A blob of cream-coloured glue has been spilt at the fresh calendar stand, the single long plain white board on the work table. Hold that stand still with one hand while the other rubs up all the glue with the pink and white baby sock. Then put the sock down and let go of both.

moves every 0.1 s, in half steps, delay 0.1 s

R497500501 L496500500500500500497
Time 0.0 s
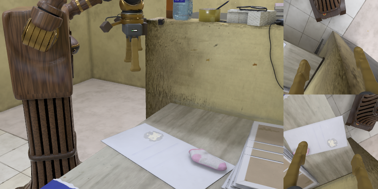C520 R491557470498600500478500598100e442468519 L492564580500600500479500598100e448503643

R502500496500502500500 L494498493498500499500
R508504493501506498492 L490500484495500497490
R522514486500514496500 L482504467486498496500
R537522477501522494493 L472508445477496492487
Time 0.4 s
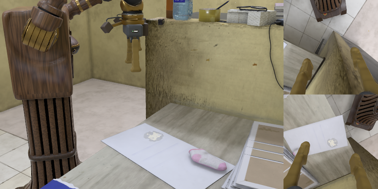C520 R492558470499600500480499598092e443468519 L491564579501600499479501598087e448503643

R553532471499530493500 L466512425469496490500
R564538466500536491493 L460514409464494488487
R570542462501538489500 L461516403459494488500
R573542461501540489493 L465516405458494487488
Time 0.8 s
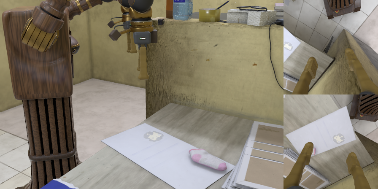C520 R501563465502600500497500600078e450472515 L486566568506598482477519596064e449504645

R573542461500542487500 L475518410456494486500
R573544461499542488493 L485520414456494486488
R573544461500542487500e574580477 L495522421456494486500
R571542460499542488493 L501522426456494486489
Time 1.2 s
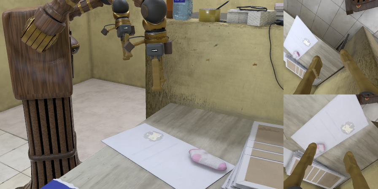C520 R513570459508600499520500598064e459480510 L483570553514591460476542587042e450507645

R571542460500542487500 L506522430456494486500
R571542460499542488493 L509522433456496486490
R571542460501542487500 L512522435456496486500
R571542460501542487493 L513526438456496486490
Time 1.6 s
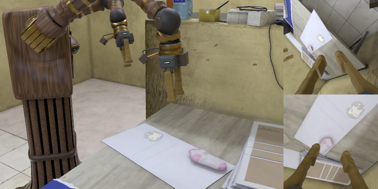C520 R526577452513599496542498591050e467489506 L485574542522577440478564574023e452513645

R573542461501542487500 L514526440456494486500
R571542460499542488494 L516526441456494486493
R568542463499540488500 L518524442456494486500
R562538465499536488500 L520524443458494487495
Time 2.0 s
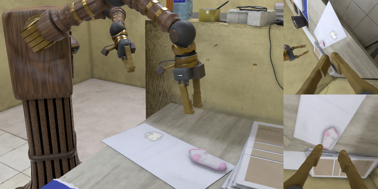C520 R538584446518598493562494578037e474501500 L489577532529558424481581555003e455525645

R550532472500530491500 L516522450464496488500
R536522479499522493500 L510518463472496489500
R518512489500514496500 L505512476481498493500
R507504494500508496497
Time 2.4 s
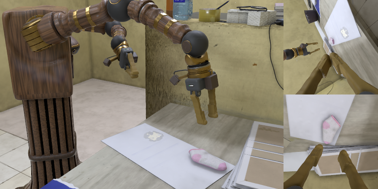C520 R547590441520597489574492567037e478513495 L492581524534541415485591538000e456548644

hold
hold
hold
hold
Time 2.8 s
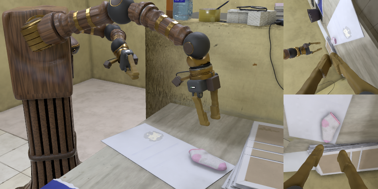C520 R548590441521597489575491565034e478514494 L492581523535537414486593535000e455554643

hold
hold
hold
L492500498
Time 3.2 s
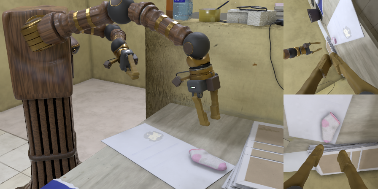C520 R548590441521597489575491565034e478514494 L492581523535537414486593534000e455554643

R493496501 L490500498
hold
L490502498
hold
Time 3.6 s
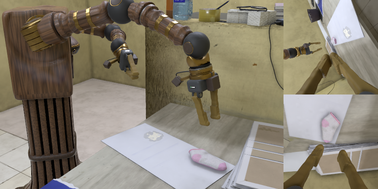C520 R548590441521597489575491565034e478514494 L492581523535537414486593535000e455554643

hold
hold
R493500501 L494502499
R493510501e510552493 L494514499e503504499
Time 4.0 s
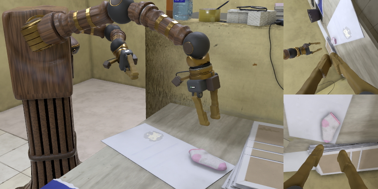C520 R548590441521597489575491565034e478514494 L492581523535537414486593535000e455554643

R493528501e510570493 L494532499e503522499
R493548501e510588493 L494550499e503540499
R495562502e510598492 L494564499e501550498
R493570501e510600492 L494572499e501556498
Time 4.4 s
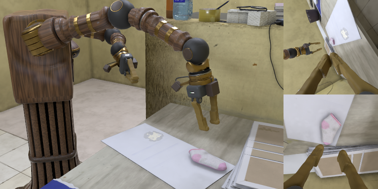C520 R548595441521597489575491565034e478519494 L492586523535537414486593535000e455558643

R493566501e509598491 L494570499e501554498
R495562502e507596490 L495566497e501552498
R496550500e506592492 L495554497e503544497
R496534500e506578492 L494538499e505530498
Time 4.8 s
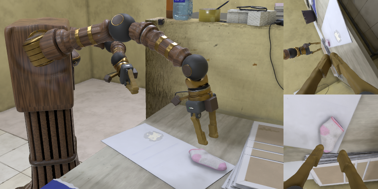C520 R548607441521597489575491565034e479529494 L492597523535537414486593535000e455569643

Le504510500
L494508499
hold
R493500501
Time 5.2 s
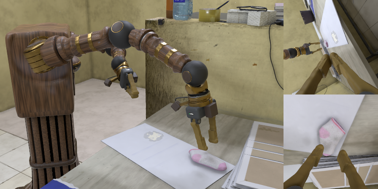C520 R548610440521597489575491565034e478535494 L492601523535537414486593534000e455574643

hold
hold
hold
hold
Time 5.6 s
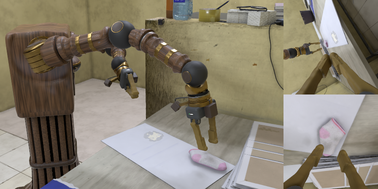C520 R548610440521597489575491565034e478535495 L492601523535537414486593535000e455574643

hold
hold
hold
hold
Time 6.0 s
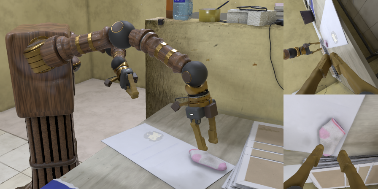C520 R548610440521597489575491565034e478535495 L492601523535537414486593535000e455574643

R495506502
R495518502
R495534502
R495544502
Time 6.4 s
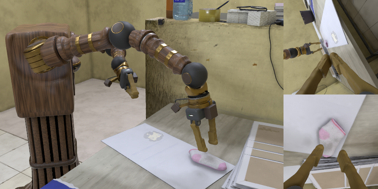C520 R548612441521597489575491565034e479535495 L492601523535537414486593535000e455574643

R494546499
R494542499
R493534501
R493526501
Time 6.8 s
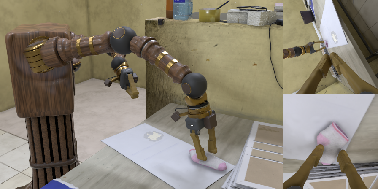C520 R548619441521597489575491565034e479539494 L492601523535537414486593535000e455574643

R495516502
hold
hold
hold
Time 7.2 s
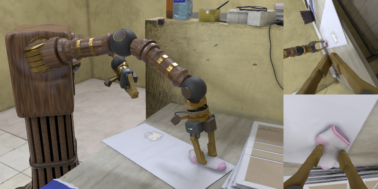C520 R548622441521597489575491565034e480541493 L492601523535537414486593535000e455574643

R493502501500500500490
R493502501500500500490
R493502501500500500490
R495502502500500500490
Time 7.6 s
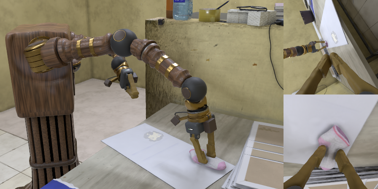C520 R548622440521597489575491565021e480541493 L492601523535537414486593535000e455574643

R495500502501500498490
R495500502501500498493
R493498501501500498495
hold
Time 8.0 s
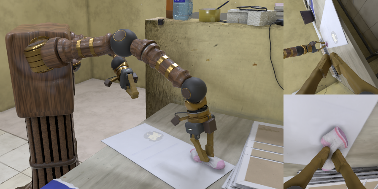C520 R548622441521597489575491565005e480541493 L492601523535537414486593535000e455574643

R495498502500500500500
hold
R494498499500500500490
hold
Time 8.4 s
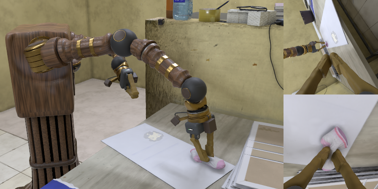C520 R548622441521597489575491565005e480541493 L492601523535537414486593535000e455574643

hold
hold
R495498502
hold
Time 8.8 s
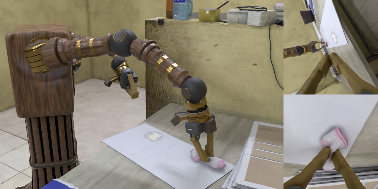C520 R548622440521597489575491565005e480541493 L492601523535537414486593535000e455574643

hold
hold
hold
hold
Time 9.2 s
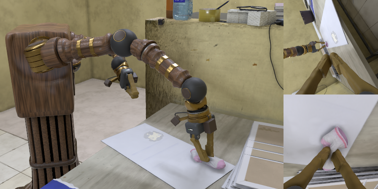C520 R548622441521597489575491565005e480541493 L492601523535537414486593535000e455574643

R490488502500498500500
R484474501500494500500
R472454505500484500500 L495502496
R460440506500476500500 L496504494
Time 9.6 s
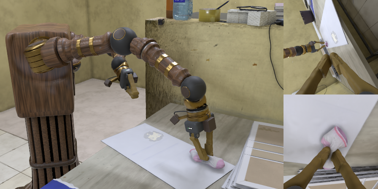C520 R547620441521597489574491567005e480540494 L492601523535537414486593535000e455574643

R444444507500466500500 L500510487
R432458509500460500500e483448508 L502516481
R425474510500454500500e481452502 L506522472
R422486511500452500500e480458495 L509526467
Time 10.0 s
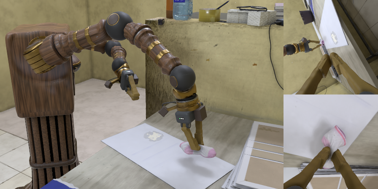C520 R539612442523597493560491579004e476528495 L493603521535537414486593535000e455575642

R420492512500450500500e477462487 L509530462
R420496512500450500500 L509532460
R416496516500450500500 L511532461
R413496522500450500500 L511532461
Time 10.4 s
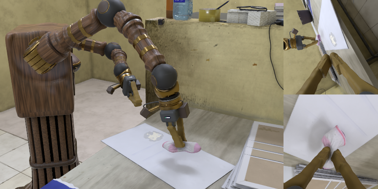C520 R527611444525597500536491593004e470517493 L495607515535537414486593535000e455577635

R403498528500452500500 L509532462
R396500536500454500500 L509530462
R388502548499460502500 L509530462
R387504558499466502500e462458502 L509532462
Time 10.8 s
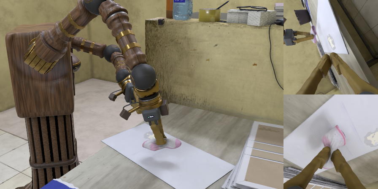C520 R511611449524597506511491599004e461507487 L498612509535537414486593535000e455579628

R389506570e464462512 L506530468
R392510576502488501500e467466514 L502530472
R398514579502494501500e468472507 L498528479
R407520574 L497524488
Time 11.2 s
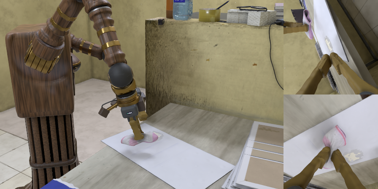C520 R494613460523597509499491600004e450497486 L500617504535537414486593535000e454580621

R430532556 L494520493
R453544536 L493518497
R475548515 L493516497
R489542506 L493516497
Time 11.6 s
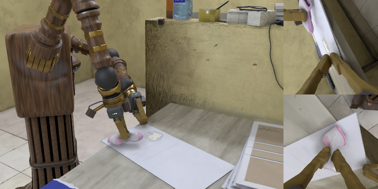C520 R484618469523597510498491600004e442495480 L501621502535537414486593535000e454582618

R493526501 L492512498
L490514498
hold
hold
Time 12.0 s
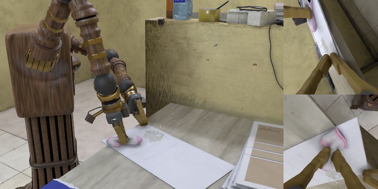C520 R483622470523597510498491600004e442498474 L501621502535537414486593534000e453583617

hold
hold
hold
hold
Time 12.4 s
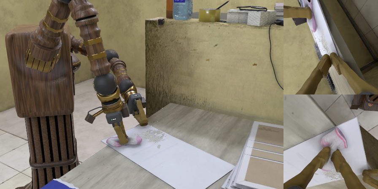C520 R483622470523597510498491600004e442498474 L501621502535537414486593534000e453583617

hold
hold
hold
hold
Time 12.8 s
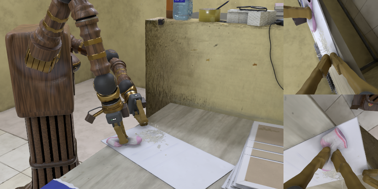C520 R483622470523597510498491600004e442498474 L501621502535537414486593534000e453583617

hold
hold
hold
hold
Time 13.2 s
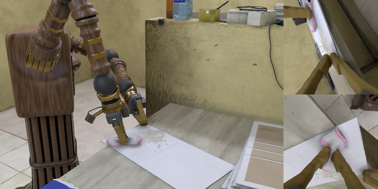C520 R483622470523597510498491600004e442498474 L501621502535537414486593534000e453583617

hold
hold
hold
hold
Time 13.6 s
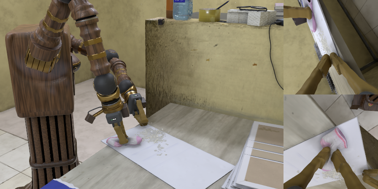C520 R483622470523597510498491600004e442498474 L501621502535537414486593534000e453583617

hold
hold
hold
hold
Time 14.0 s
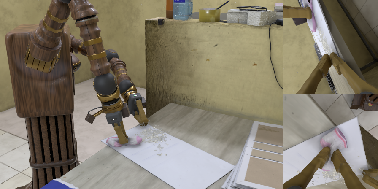C520 R483622470523597510498491600004e442498474 L501621502535537414486593534000e453583617

hold
hold
hold
hold
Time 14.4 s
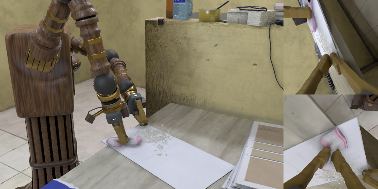C520 R483622470523597510498491600004e442498474 L501621502535537414486593534000e453583617

hold
hold
hold
hold
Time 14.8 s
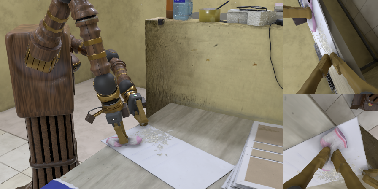C520 R483622470523597510498491600004e442498474 L501621502535537414486593534000e453583617

hold
hold
hold
hold
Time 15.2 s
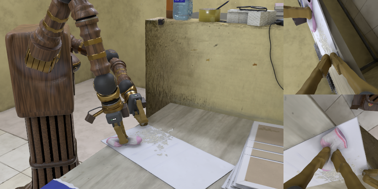C520 R483622470523597510498491600004e442498474 L501621502535537414486593534000e453583617

hold
hold
hold
hold
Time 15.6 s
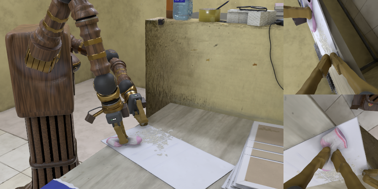C520 R483622470523597510498491600004e442498474 L501621502535537414486593534000e453583617

hold
hold
hold
hold
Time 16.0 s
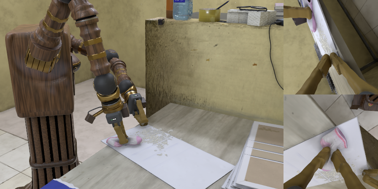C520 R483622470523597510498491600004e442498474 L501621502535537414486593534000e453583617

hold
hold
hold
hold
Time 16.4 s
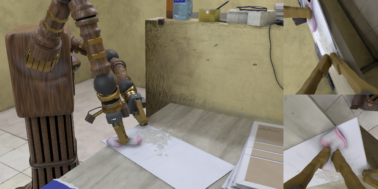C520 R483622470523597510498491600004e442498474 L501621502535537414486593534000e453583617

hold
hold
hold
hold
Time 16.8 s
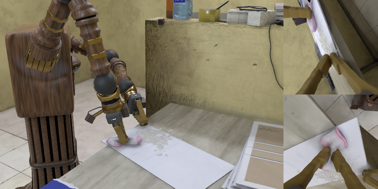C520 R483622470523597510498491600004e442498474 L501621502535537414486593534000e453583617

hold
R500504513 L492510498
R503504532
R508502559 L492508498
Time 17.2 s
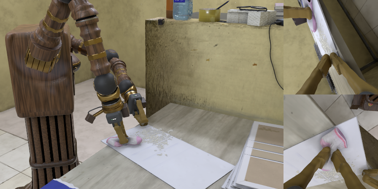C520 R483622471523597509498491600004e442498474 L501621502535537414486593534000e453583617

R512502578
R512502578
R511502567
R513502548
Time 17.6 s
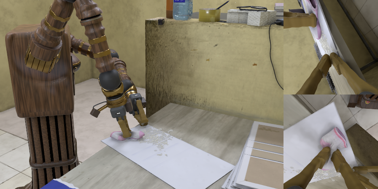C520 R486622482523597509498491600004e444497477 L501621502535537414486593534000e453583617

R522502534
R533504533
R542504533500500500500
R542502533
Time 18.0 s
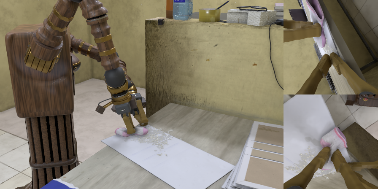C520 R490622488523597509498491600004e447497482 L501621502535537414486593534000e453583617

R538502526
R535504516
R535504505e553524573
R536502499e552526570
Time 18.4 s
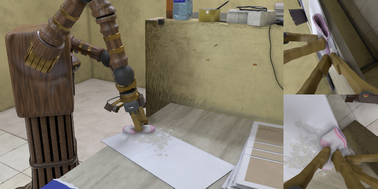C520 R496622492522597509498491600004e453498490 L501621502535537414486593534000e453583617

R537502497
R537502506
R537504515
R539502525
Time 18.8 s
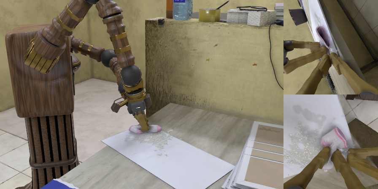C520 R502622492522597509498491600004e457499497 L501621502535537414486593534000e453583617

R535504525
R516504509
R491504487
R462502458
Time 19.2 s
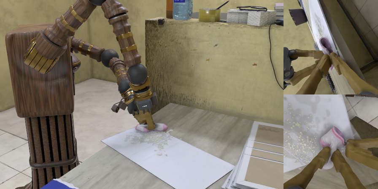C520 R507622495522597509498491600004e460501503 L501621502535537414486593534000e453583617

R438502434
R423502418
R419504417
R430504428
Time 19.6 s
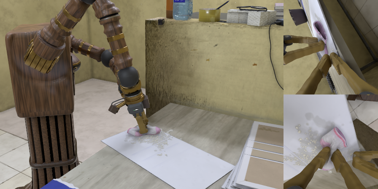C520 R498622486523597510497491600004e455499492 L501621502535537414486593534000e453583617

R447504447
R477504474e522512514
R507504499e545516547
R541502525
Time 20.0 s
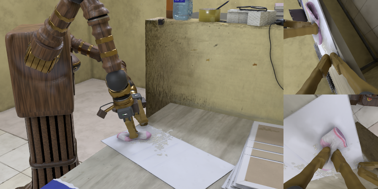C520 R491622479523597510498491600004e449498482 L501621502535537414486593534000e453583617

R569502547
R584502561
R588504567
R574504558
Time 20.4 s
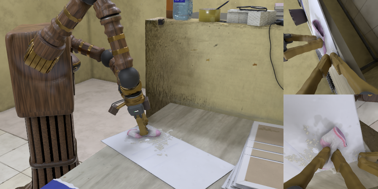C520 R502622486522597509498492600004e456500493 L501621502535537414486593534000e453583617

R554504545
R523502517
R493504490
R464502459
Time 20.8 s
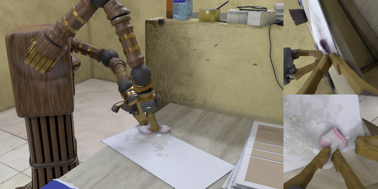C520 R510622492522597509498492600004e461502504 L501621502535537414486593534000e453583617

R442502434
R427502418e490506440
R425504415
R434504428
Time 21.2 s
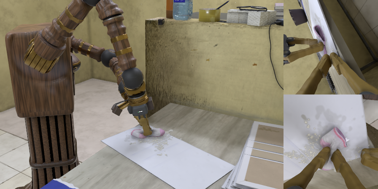C520 R502622482523597510497491600004e457501494 L501621502535537414486593534000e453583617

R451504444
R478504472
R508504497
R542502524
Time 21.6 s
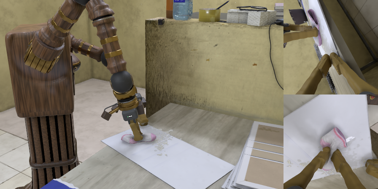C520 R495622475523597510498491600004e452500484 L501621502535537414486593534000e453583617

R568502544
R583502560
R586502566
R574504558
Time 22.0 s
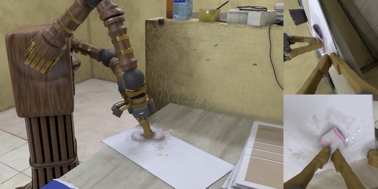C520 R506622481522597509498492600004e458502493 L501621502535537414486593534000e453583617

R555504543e550544578
R525502518
R497502492
R468502463
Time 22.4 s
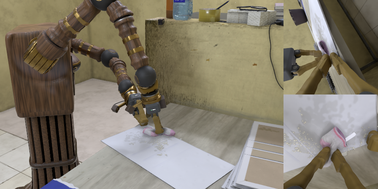C520 R514622487522597509498492600004e463505504 L501621502535537414486593534000e453583617

R449504439
R435504426
R432504423
R440504433
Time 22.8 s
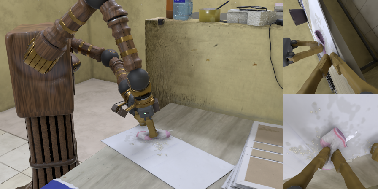C520 R507622479523597509498491600004e460503495 L501621502535537414486593534000e453583617

R454502448
R469502466
hold
hold
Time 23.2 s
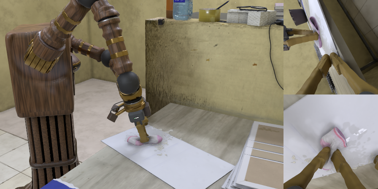C520 R500622471523597509498491600004e455502486 L501621502535537414486593534000e453583617

hold
hold
R499504497
R507504503
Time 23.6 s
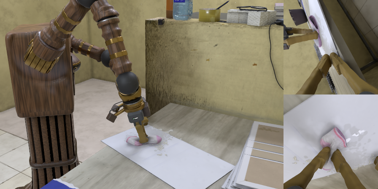C520 R500622471523597509498491600004e455502486 L501621502535537414486593534000e453583617

R521502512
R544502529e555532567
R566502543
R576502555
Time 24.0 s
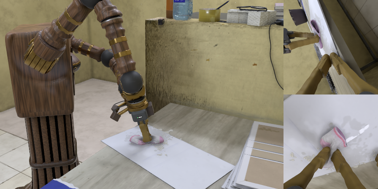C520 R504622473522597509498491600004e457502489 L501621502535537414486593534000e453583617

R579502558
R567504551
R549504538
R517504510
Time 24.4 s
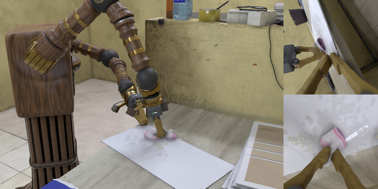C520 R516622482522597509498492600004e464506501 L501621502535537414486593534000e453583617

R489502482
R458502448
R438502425e496508452
R432504423e496508452
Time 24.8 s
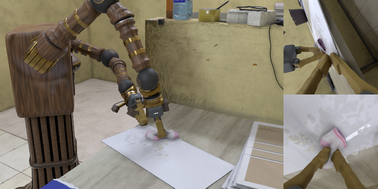C520 R515622479523597509498491600004e464507500 L501621502535537414486593534000e453583617

R446504436e501512465
R477504468e517520497
R512502499
R550502530
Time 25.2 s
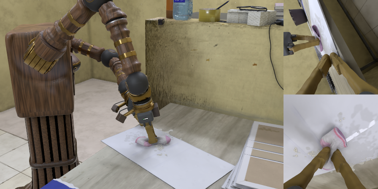C520 R508622470523597510498491600004e460505490 L501621502535537414486593534000e453583617

R576502550
R580504556
R564504547
R529504518
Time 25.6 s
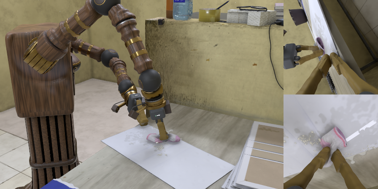C520 R519622477522597509498492600004e465508499 L501621502535537414486593534000e453583617

R493502486
R459502450e505514474
R437502427
R434502423
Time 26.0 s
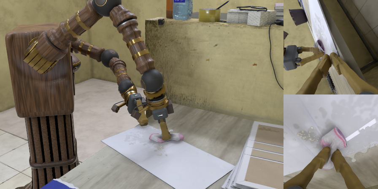C520 R518622474523597509498491600004e466509499 L501621502535537414486593534000e453583617

R445504437
R476504467
R506504496
R540502523
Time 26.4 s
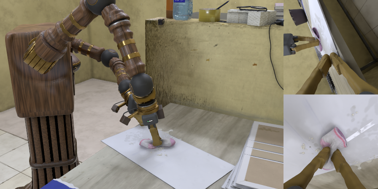C520 R511622466523597510498491600004e462507490 L501621502535537414486593534000e453583617

R563502540
R566502543
R553502538
R522502510
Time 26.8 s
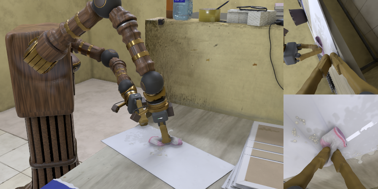C520 R520622471522597509498492600004e466510496 L501621502535537414486593534000e453583617

R490502482e519526502
R458502448e505516474
R436504424
R433504421
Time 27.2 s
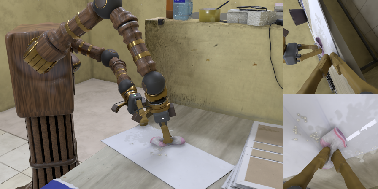C520 R519622468523597509498491600004e467511496 L501621502535537414486593534000e453583617

R444504435
R479504464
R514502493
R540502514
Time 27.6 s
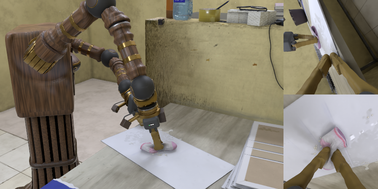C520 R512622459523597509498491600004e463509487 L501621502535537414486593534000e453583617

R547502522
R529504509
R503502488
R476502465
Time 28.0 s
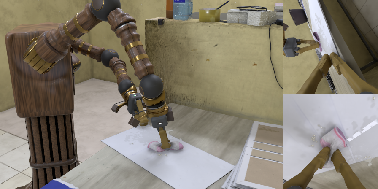C520 R518622461522597509498491600004e466512491 L501621502535537414486593534000e453583617

R459504446e505520476
R455504444
R463502450
R485502465
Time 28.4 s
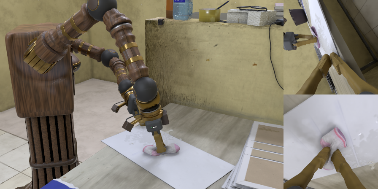C520 R513622454523597509498491600004e464512486 L501621502535537414486593534000e453583617

R508502477
R526502486
R532504493
R528502511
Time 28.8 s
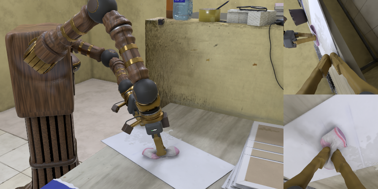C520 R515622451522597509498491600004e464513484 L501621502535537414486593534000e453583617

R520502533
R517502563
R515502582
R514502584
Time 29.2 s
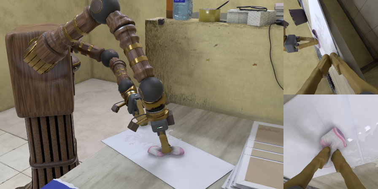C520 R518622456523597509498492600004e466514487 L501621502535537414486593534000e453583617

R507502571
R486504549e518508541
R464502530
R449504516
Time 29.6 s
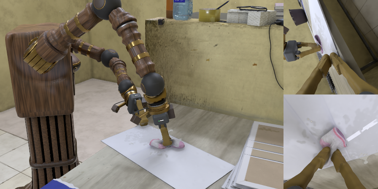C520 R519622467523597509498492600004e466511493 L501621502535537414486593534000e453583617

R446504513
R468504516
R497502525
R530502540
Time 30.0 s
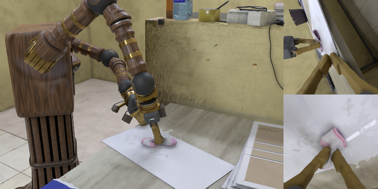C520 R513622469523597509498491600004e463507492 L501621502535537414486593534000e453583617

R550502554
R555504554
R546502549
R516502547
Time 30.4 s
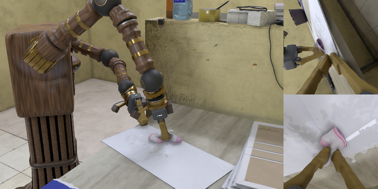C520 R520622476522597509498492600004e466509499 L501621502535537414486593534000e453583617

R485502552e512512545
R453502569e498494543
R432502581e490482542
R430502580e488482536
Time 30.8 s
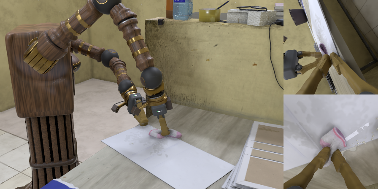C520 R518622485523597509498492600004e466508504 L501621502535537414486593534000e453583617

R441502570
R473504554
R507506543
R532506537
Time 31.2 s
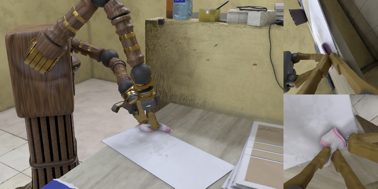C520 R511622496523597509498492600004e461502506 L501621502535537414486593534000e453583617

R542508533
R530508525
R517506515
hold
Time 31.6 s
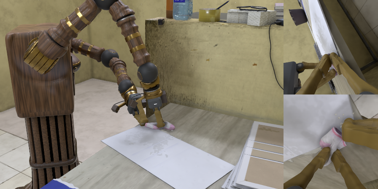C520 R517623501522597509498492600004e464505513 L501621502535537414486593534000e453583617

hold
hold
hold
R508502486
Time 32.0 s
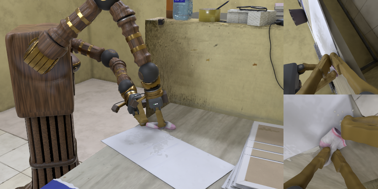C520 R517623502522597509498491600004e464505514 L501621502535537414486593534000e453583617

R521502472
R542502447
R558504427e552568497
R570502414e556580488
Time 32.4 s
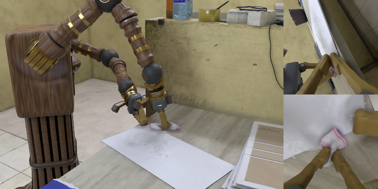C520 R521623497522597509498491600004e466507513 L501621502535537414486593534000e453583617

R575502409e555586481
R563502421e549580479
R545502441
R514502478
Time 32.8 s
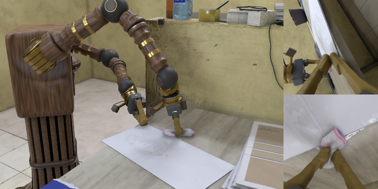C520 R533623484522597510498491600004e471515509 L501621502535537414486593534000e453583617

R489502515
R464502550
R446502574
R443502577
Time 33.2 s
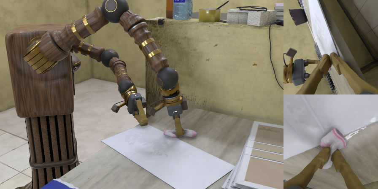C520 R531623486523597509498491600004e472515509 L501621502535537414486593534000e453583617

R452502566
R472492542
R491480520e506514540
R519466502
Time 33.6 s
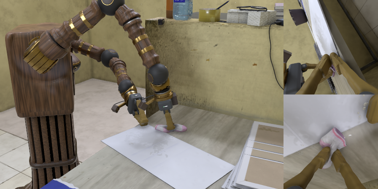C520 R525622496523597509498492600004e468509513 L501621502535537414486593534000e453583617

R542458491
R567462483
R585476477
R595486475
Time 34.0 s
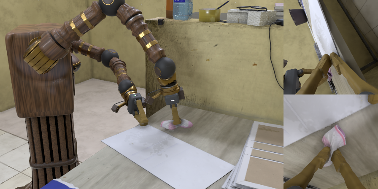C520 R532617495522597509498491600004e468510517 L501621502535537414486593534000e453583617

R595492475
R575494480
R554496483
R530496492
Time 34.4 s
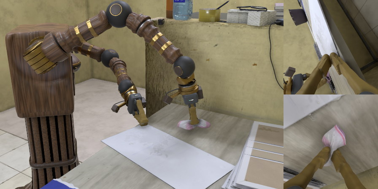C520 R547615491522597509498491600004e474520516 L501621502535537414486593534000e453583617

hold
hold
hold
hold
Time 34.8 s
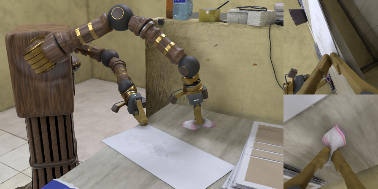C520 R550615490522597509498491600004e476523514 L501621502535537414486593534000e453583617

R495500497
R484500492 L490500498
R467500485e508516502 L485490495
R442502473 L474484484500504500500
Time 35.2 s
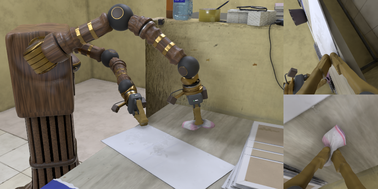C520 R549615490522597509498491600004e476523514 L501621502535537414486593534000e453583617

R416504463 L462478474498508499500
R397504455 L449484463496512498500
R392508453 L442494458496514498500
R404518460 L449508463496512498500
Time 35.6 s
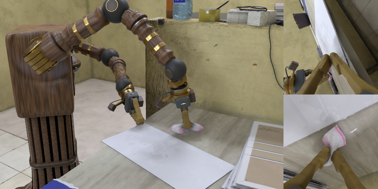C520 R537616484523597509498491600004e472516512 L496618498532536412488593534000e453582616

R424528469 L461518475
R450534479 L476524489498504499500
R470532488e524534496 L486522496
R485522493
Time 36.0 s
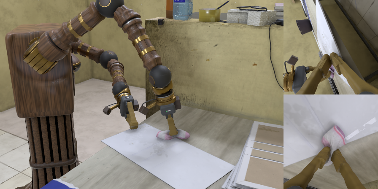C520 R526621479523597509498491600004e468510504 L491621494528534410490594533000e452584613

hold
hold
R495504497
hold
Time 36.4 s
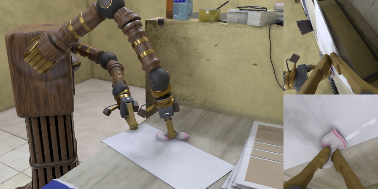C520 R525622479523597509498491600004e469511503 L491621494528534410490594532000e452585612

hold
hold
hold
hold
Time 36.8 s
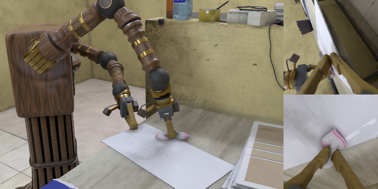C520 R525622479523597509498491600004e469511503 L491621494528534410490594532000e452585612

R480504486
R462504472
R437504449
R422504436
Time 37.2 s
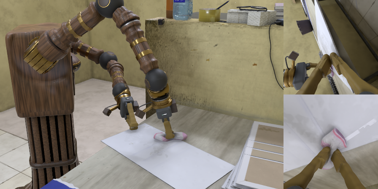C520 R522622477523597509498491600004e468511502 L491621494528534410490594532000e452585612

R422504436
R435504446
R463504470
R492504494
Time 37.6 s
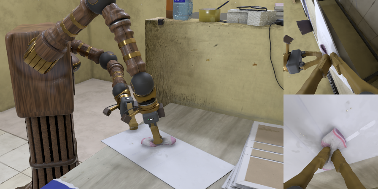C520 R511622468523597509498491600004e462507491 L491621494528534410490594532000e452585612

R518504519
R533504533e546536558
R540504538
R533504533
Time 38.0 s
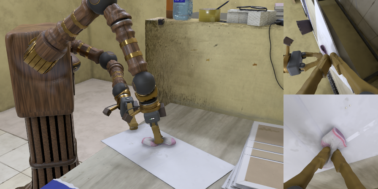C520 R514622470522597509498492600004e463507493 L491621494528534410490594532000e452585612

R513504515
R494504495
R470504473
R455504459
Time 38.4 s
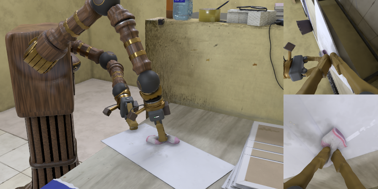C520 R516622473523597509498491600004e465508497 L491621494528534410490594532000e452585612

R451504458
R456504462
R470504464
R477504459
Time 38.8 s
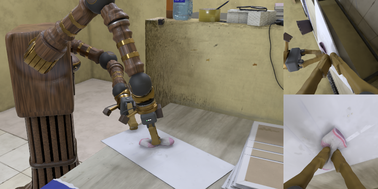C520 R510622467523597509498491600004e462506490 L491621494528534410490594532000e452585612

R483504446
R485504436
R487504437
R488504448e523532493
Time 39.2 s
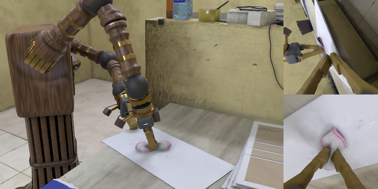C520 R507622459523597510498491600004e460507486 L491621494528534410490594532000e452585612

R483504475
R474504499
R456504528
R440504549
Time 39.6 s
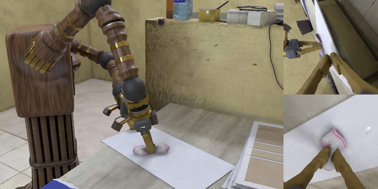C520 R505622456523597509498491600004e459508483 L491621494528534410490594532000e452585612

R431504565
R428504570
R437504561
R452504548
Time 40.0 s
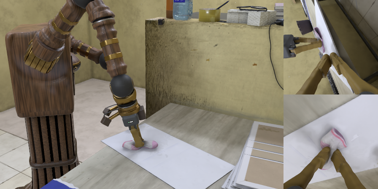C520 R495622466523597509498492600004e453502482 L491621494528534410490594532000e452585612

R475504541
R498504543
R519504559e550514565
R536504580
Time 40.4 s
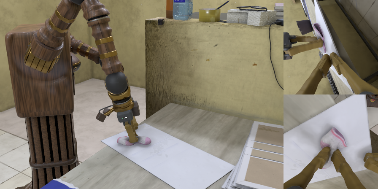C520 R492622473523597509498492600004e449499481 L491621494528534410490594532000e452585612

R547504594
R549504599
R542504585
R532504570
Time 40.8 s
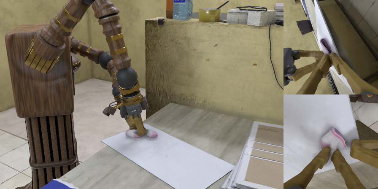C520 R499622487522597508498492600004e455499492 L491621494528534410490594532000e452585612

R515504559
R503504561
R493504563
R490504559
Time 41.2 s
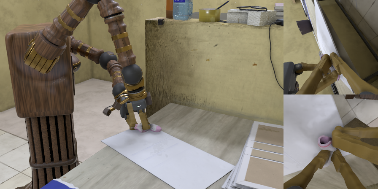C520 R502622497522597508498492600004e457499500 L491621494528534410490594532000e452585612

R500504538
R512504512
R522504490
R528504482
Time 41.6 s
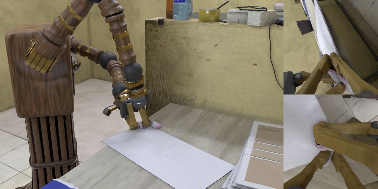C520 R503623502522597509498491600004e457499503 L491621494528534410490594532000e452585612

R536504484
R543504489e544544562
R549506494
R550506497
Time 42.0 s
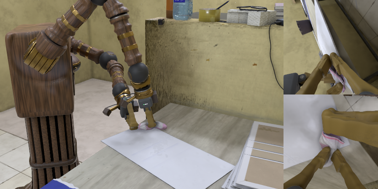C520 R509622500522597509498491600004e460501507 L491621494528534410490594532000e452585612

R548506487
R544506472
R551506451
R556504435
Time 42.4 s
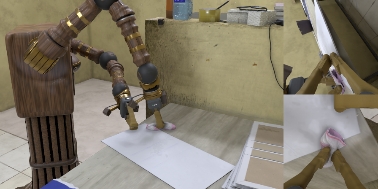C520 R517623498522597509498491600004e464505513 L491621494528534410490594532000e452585612

R554506435
R543504445
R518504471
R494504499
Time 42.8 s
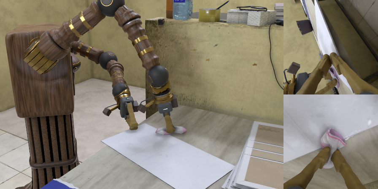C520 R525623489522597510498491600004e468510510 L491621494528534410490594532000e452585612

R470506528e508510530
R454506547
R451506554
R458506544
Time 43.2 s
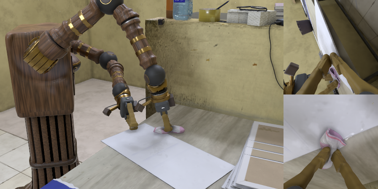C520 R521623493523597509498492600004e467509511 L491621494528534410490594532000e452585612

R477506520
R498506495
R520506472
R533504456
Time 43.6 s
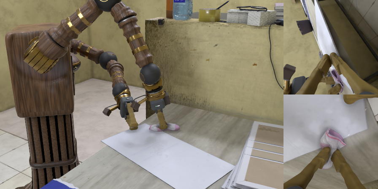C520 R519623497523597509498491600004e465506512 L491621494528534410490594532000e452585612

R538506451
R533504458
R524494471
R519482482
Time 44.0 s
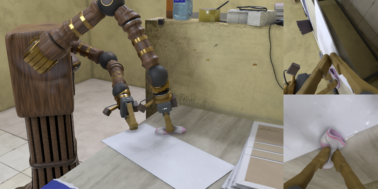C520 R525623490522597509498491600004e468510511 L491621494528534410490594532000e452585612

R529468489
R548456491
R573462489e537560530
R592474487e550584521
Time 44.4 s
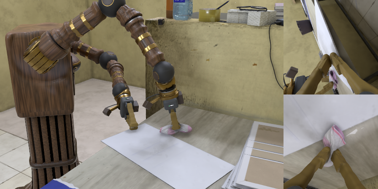C520 R531618488522597509498491600004e469511512 L491621494528534410490594532000e452585612

R600486489
R598492488
R579494490
R556496493
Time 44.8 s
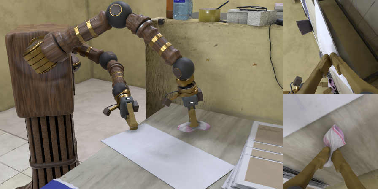C520 R547616486522597509498491600004e474520513 L491621494528534410490594532000e452585613

R530496496
hold
hold
hold
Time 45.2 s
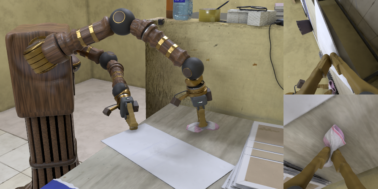C520 R553615486522597509498491600004e477526512 L491621494528534410490594532000e452585612

hold
R493500497
R481500493
R461500489
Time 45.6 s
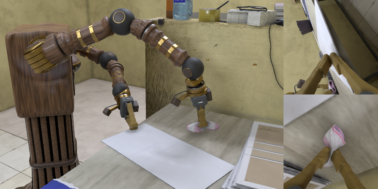C520 R552615486522597509498491600004e477526512 L491621494528534410490594532000e452585612

R430502481
R401504472e483466494
R381504467e477456487
R374506464e474458479
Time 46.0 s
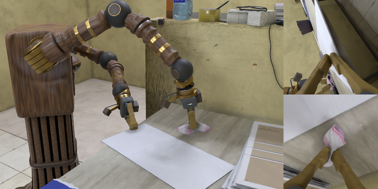C520 R542616483523597509498491600004e474520511 L491621494528534410490594532000e452585612

R385516467e481472474
R404526474
R434534481
R458534487
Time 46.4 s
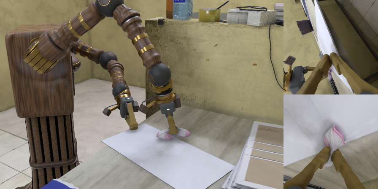C520 R524619478523597509498491600004e468510505 L491621494528534410490594532000e452585612

R470526484
R469514477
R456506462
R444504450
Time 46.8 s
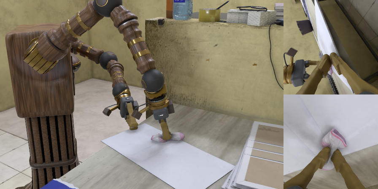C520 R519622476523597509498491600004e467510500 L491621494528534410490594532000e452585612

R444504450
R453504459
R474504479
R497504501
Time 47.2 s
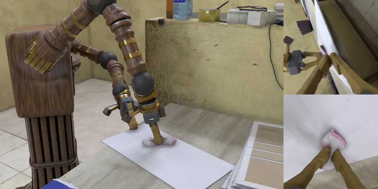C520 R512622469523597509498491600004e463507492 L491621494528534410490594532000e452585612

R521504521
R537504535e545538560
R542504539
R534504536
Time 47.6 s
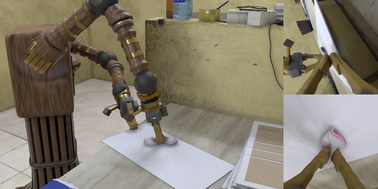C520 R515622472522597509498492600004e464508495 L491621494528534410490594532000e452585612

R518504528502500501500
R501504527500500504500
R482504534498500508500
R468506545497500512500
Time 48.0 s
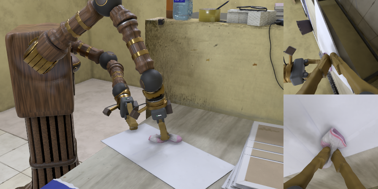C520 R518622476521597508498492600004e466509500 L491621494528534410490594532000e452585612

R456506557495500515500
R448506566493500519500
R442506573493500521500
R440506574493500521500e508522612
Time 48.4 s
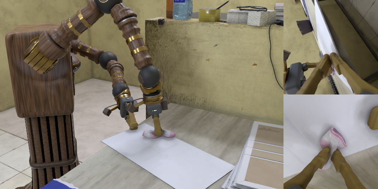C520 R512623485513599505498495600004e466508510 L491621494528534410490594532000e452585612

R442506568493500519500e506526606
R448506560494500517500
R459506547496500514500
R468506536497500512500
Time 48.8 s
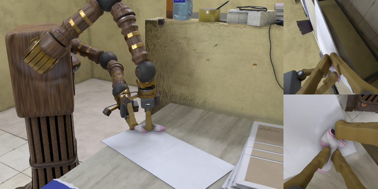C520 R504623496504600501499499600004e465507524 L491621494528534410490594532000e452585612

R475506530
R478504529
R478504529
R480502530
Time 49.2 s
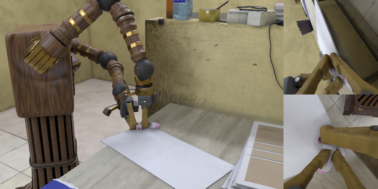C520 R501623500500600500499500600004e463507531 L491621494528534410490594532000e452585612

R489492524
R506478516501500498500
R533466509502500496500
R563460507503500495500
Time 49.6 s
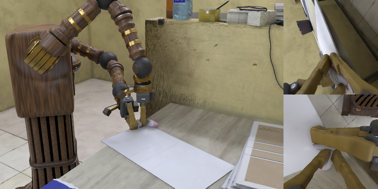C520 R500621504500600500499500600004e461506534 L491621494528534410490594532000e452585612

R591468509503502493500e530544516
R608482510504502491500e545560507
R617492510503500488500e554568498
R614496510503500488500e555572490
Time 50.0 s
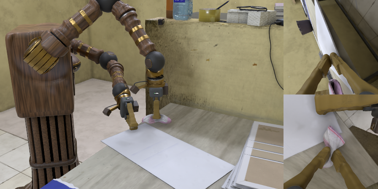C520 R515617506504600502499498600004e462508535 L491621494528534410490594532000e452585612

R595498508503500488500e550566488
R570498506
R540498503503500495500
hold
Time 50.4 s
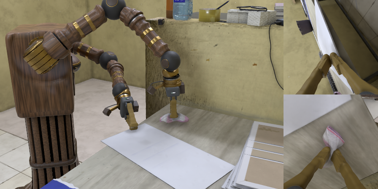C520 R530616507509600503499497600004e468515534 L491621494528534410490594532000e452585612

hold
hold
hold
hold
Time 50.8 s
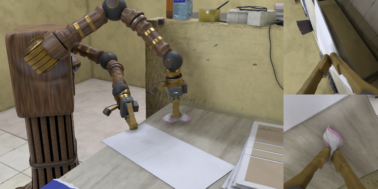C520 R531616507509599504499496600004e469516533 L491621494528534410490594532000e452585612

hold
hold
hold
hold
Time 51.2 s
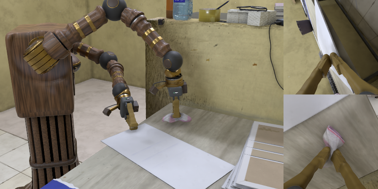C520 R531616507509599504499496600004e469516533 L491621494528534410490594532000e452585612

R496510498
R496522498
R496534498
R498534499501500498540
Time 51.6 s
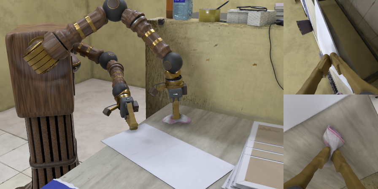C520 R531618507509599504499496600004e469517533 L491621494528534410490594532000e452585612

R498526499
hold
R496504498
hold
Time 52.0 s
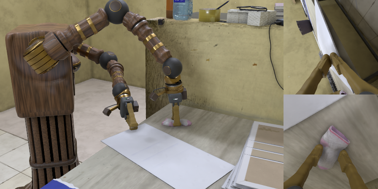C520 R532622507510599504499496600044e471519532 L491621494528534410490594532000e452585612

hold
hold
hold
R496488498500500500505 L492498503
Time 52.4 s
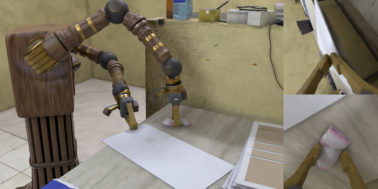C520 R531623507510599504499496600044e471519532 L491621494528534410490594532000e452585612

R496476498500500500518 L490486507502500501510
R496452500 L489466515502500501507
R493432501500500500518 L487444525500500500525
R484414501e484482517 L483434536
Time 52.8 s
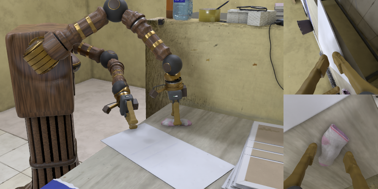C520 R531618507510599504499496600066e469517532 L491618495528534410490594533007e452584614

R474404499500500500522e476474520 L477428549500500500540
R464404501 L473430563500500500535
R461408500500500500511 L472430571500500500540e513460581
R464428501 L471434573500502500529
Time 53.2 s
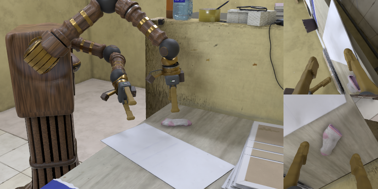C520 R528603507510599504499496600098e463509535 L488607503529534410490594533064e455579623

R474448499 L472440571500502500530
R485470500 L476452557
L480466539
L486480522
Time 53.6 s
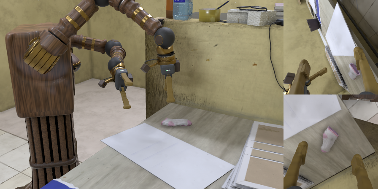C520 R524595507510599504499496600100e457503537 L485597514528534410490594532100e456574636

hold
hold
hold
hold
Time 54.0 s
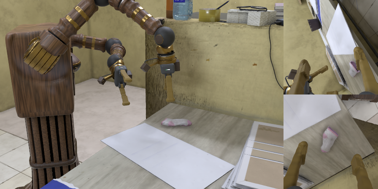C520 R524595507510599504499496600100e457503537 L484596516528534410490594532100e456572639

hold
hold
hold
hold
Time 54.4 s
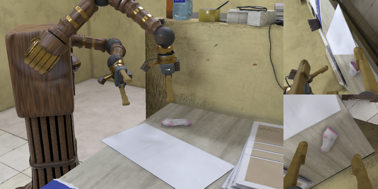C520 R524595507510599504499496600100e457503537 L484596516528534410490594532100e456572639

hold
hold
hold
hold
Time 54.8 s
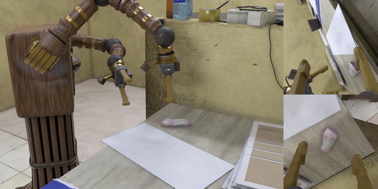C520 R524595507510599504499496600100e457503537 L484596516528534410490594532100e456572639

hold
hold
hold
R496498500
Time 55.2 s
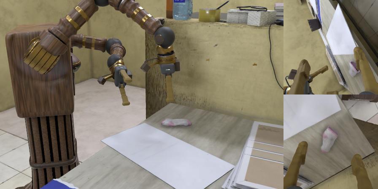C520 R524595507510599504499496600100e457503537 L484596516528534410490594532100e456572639

done
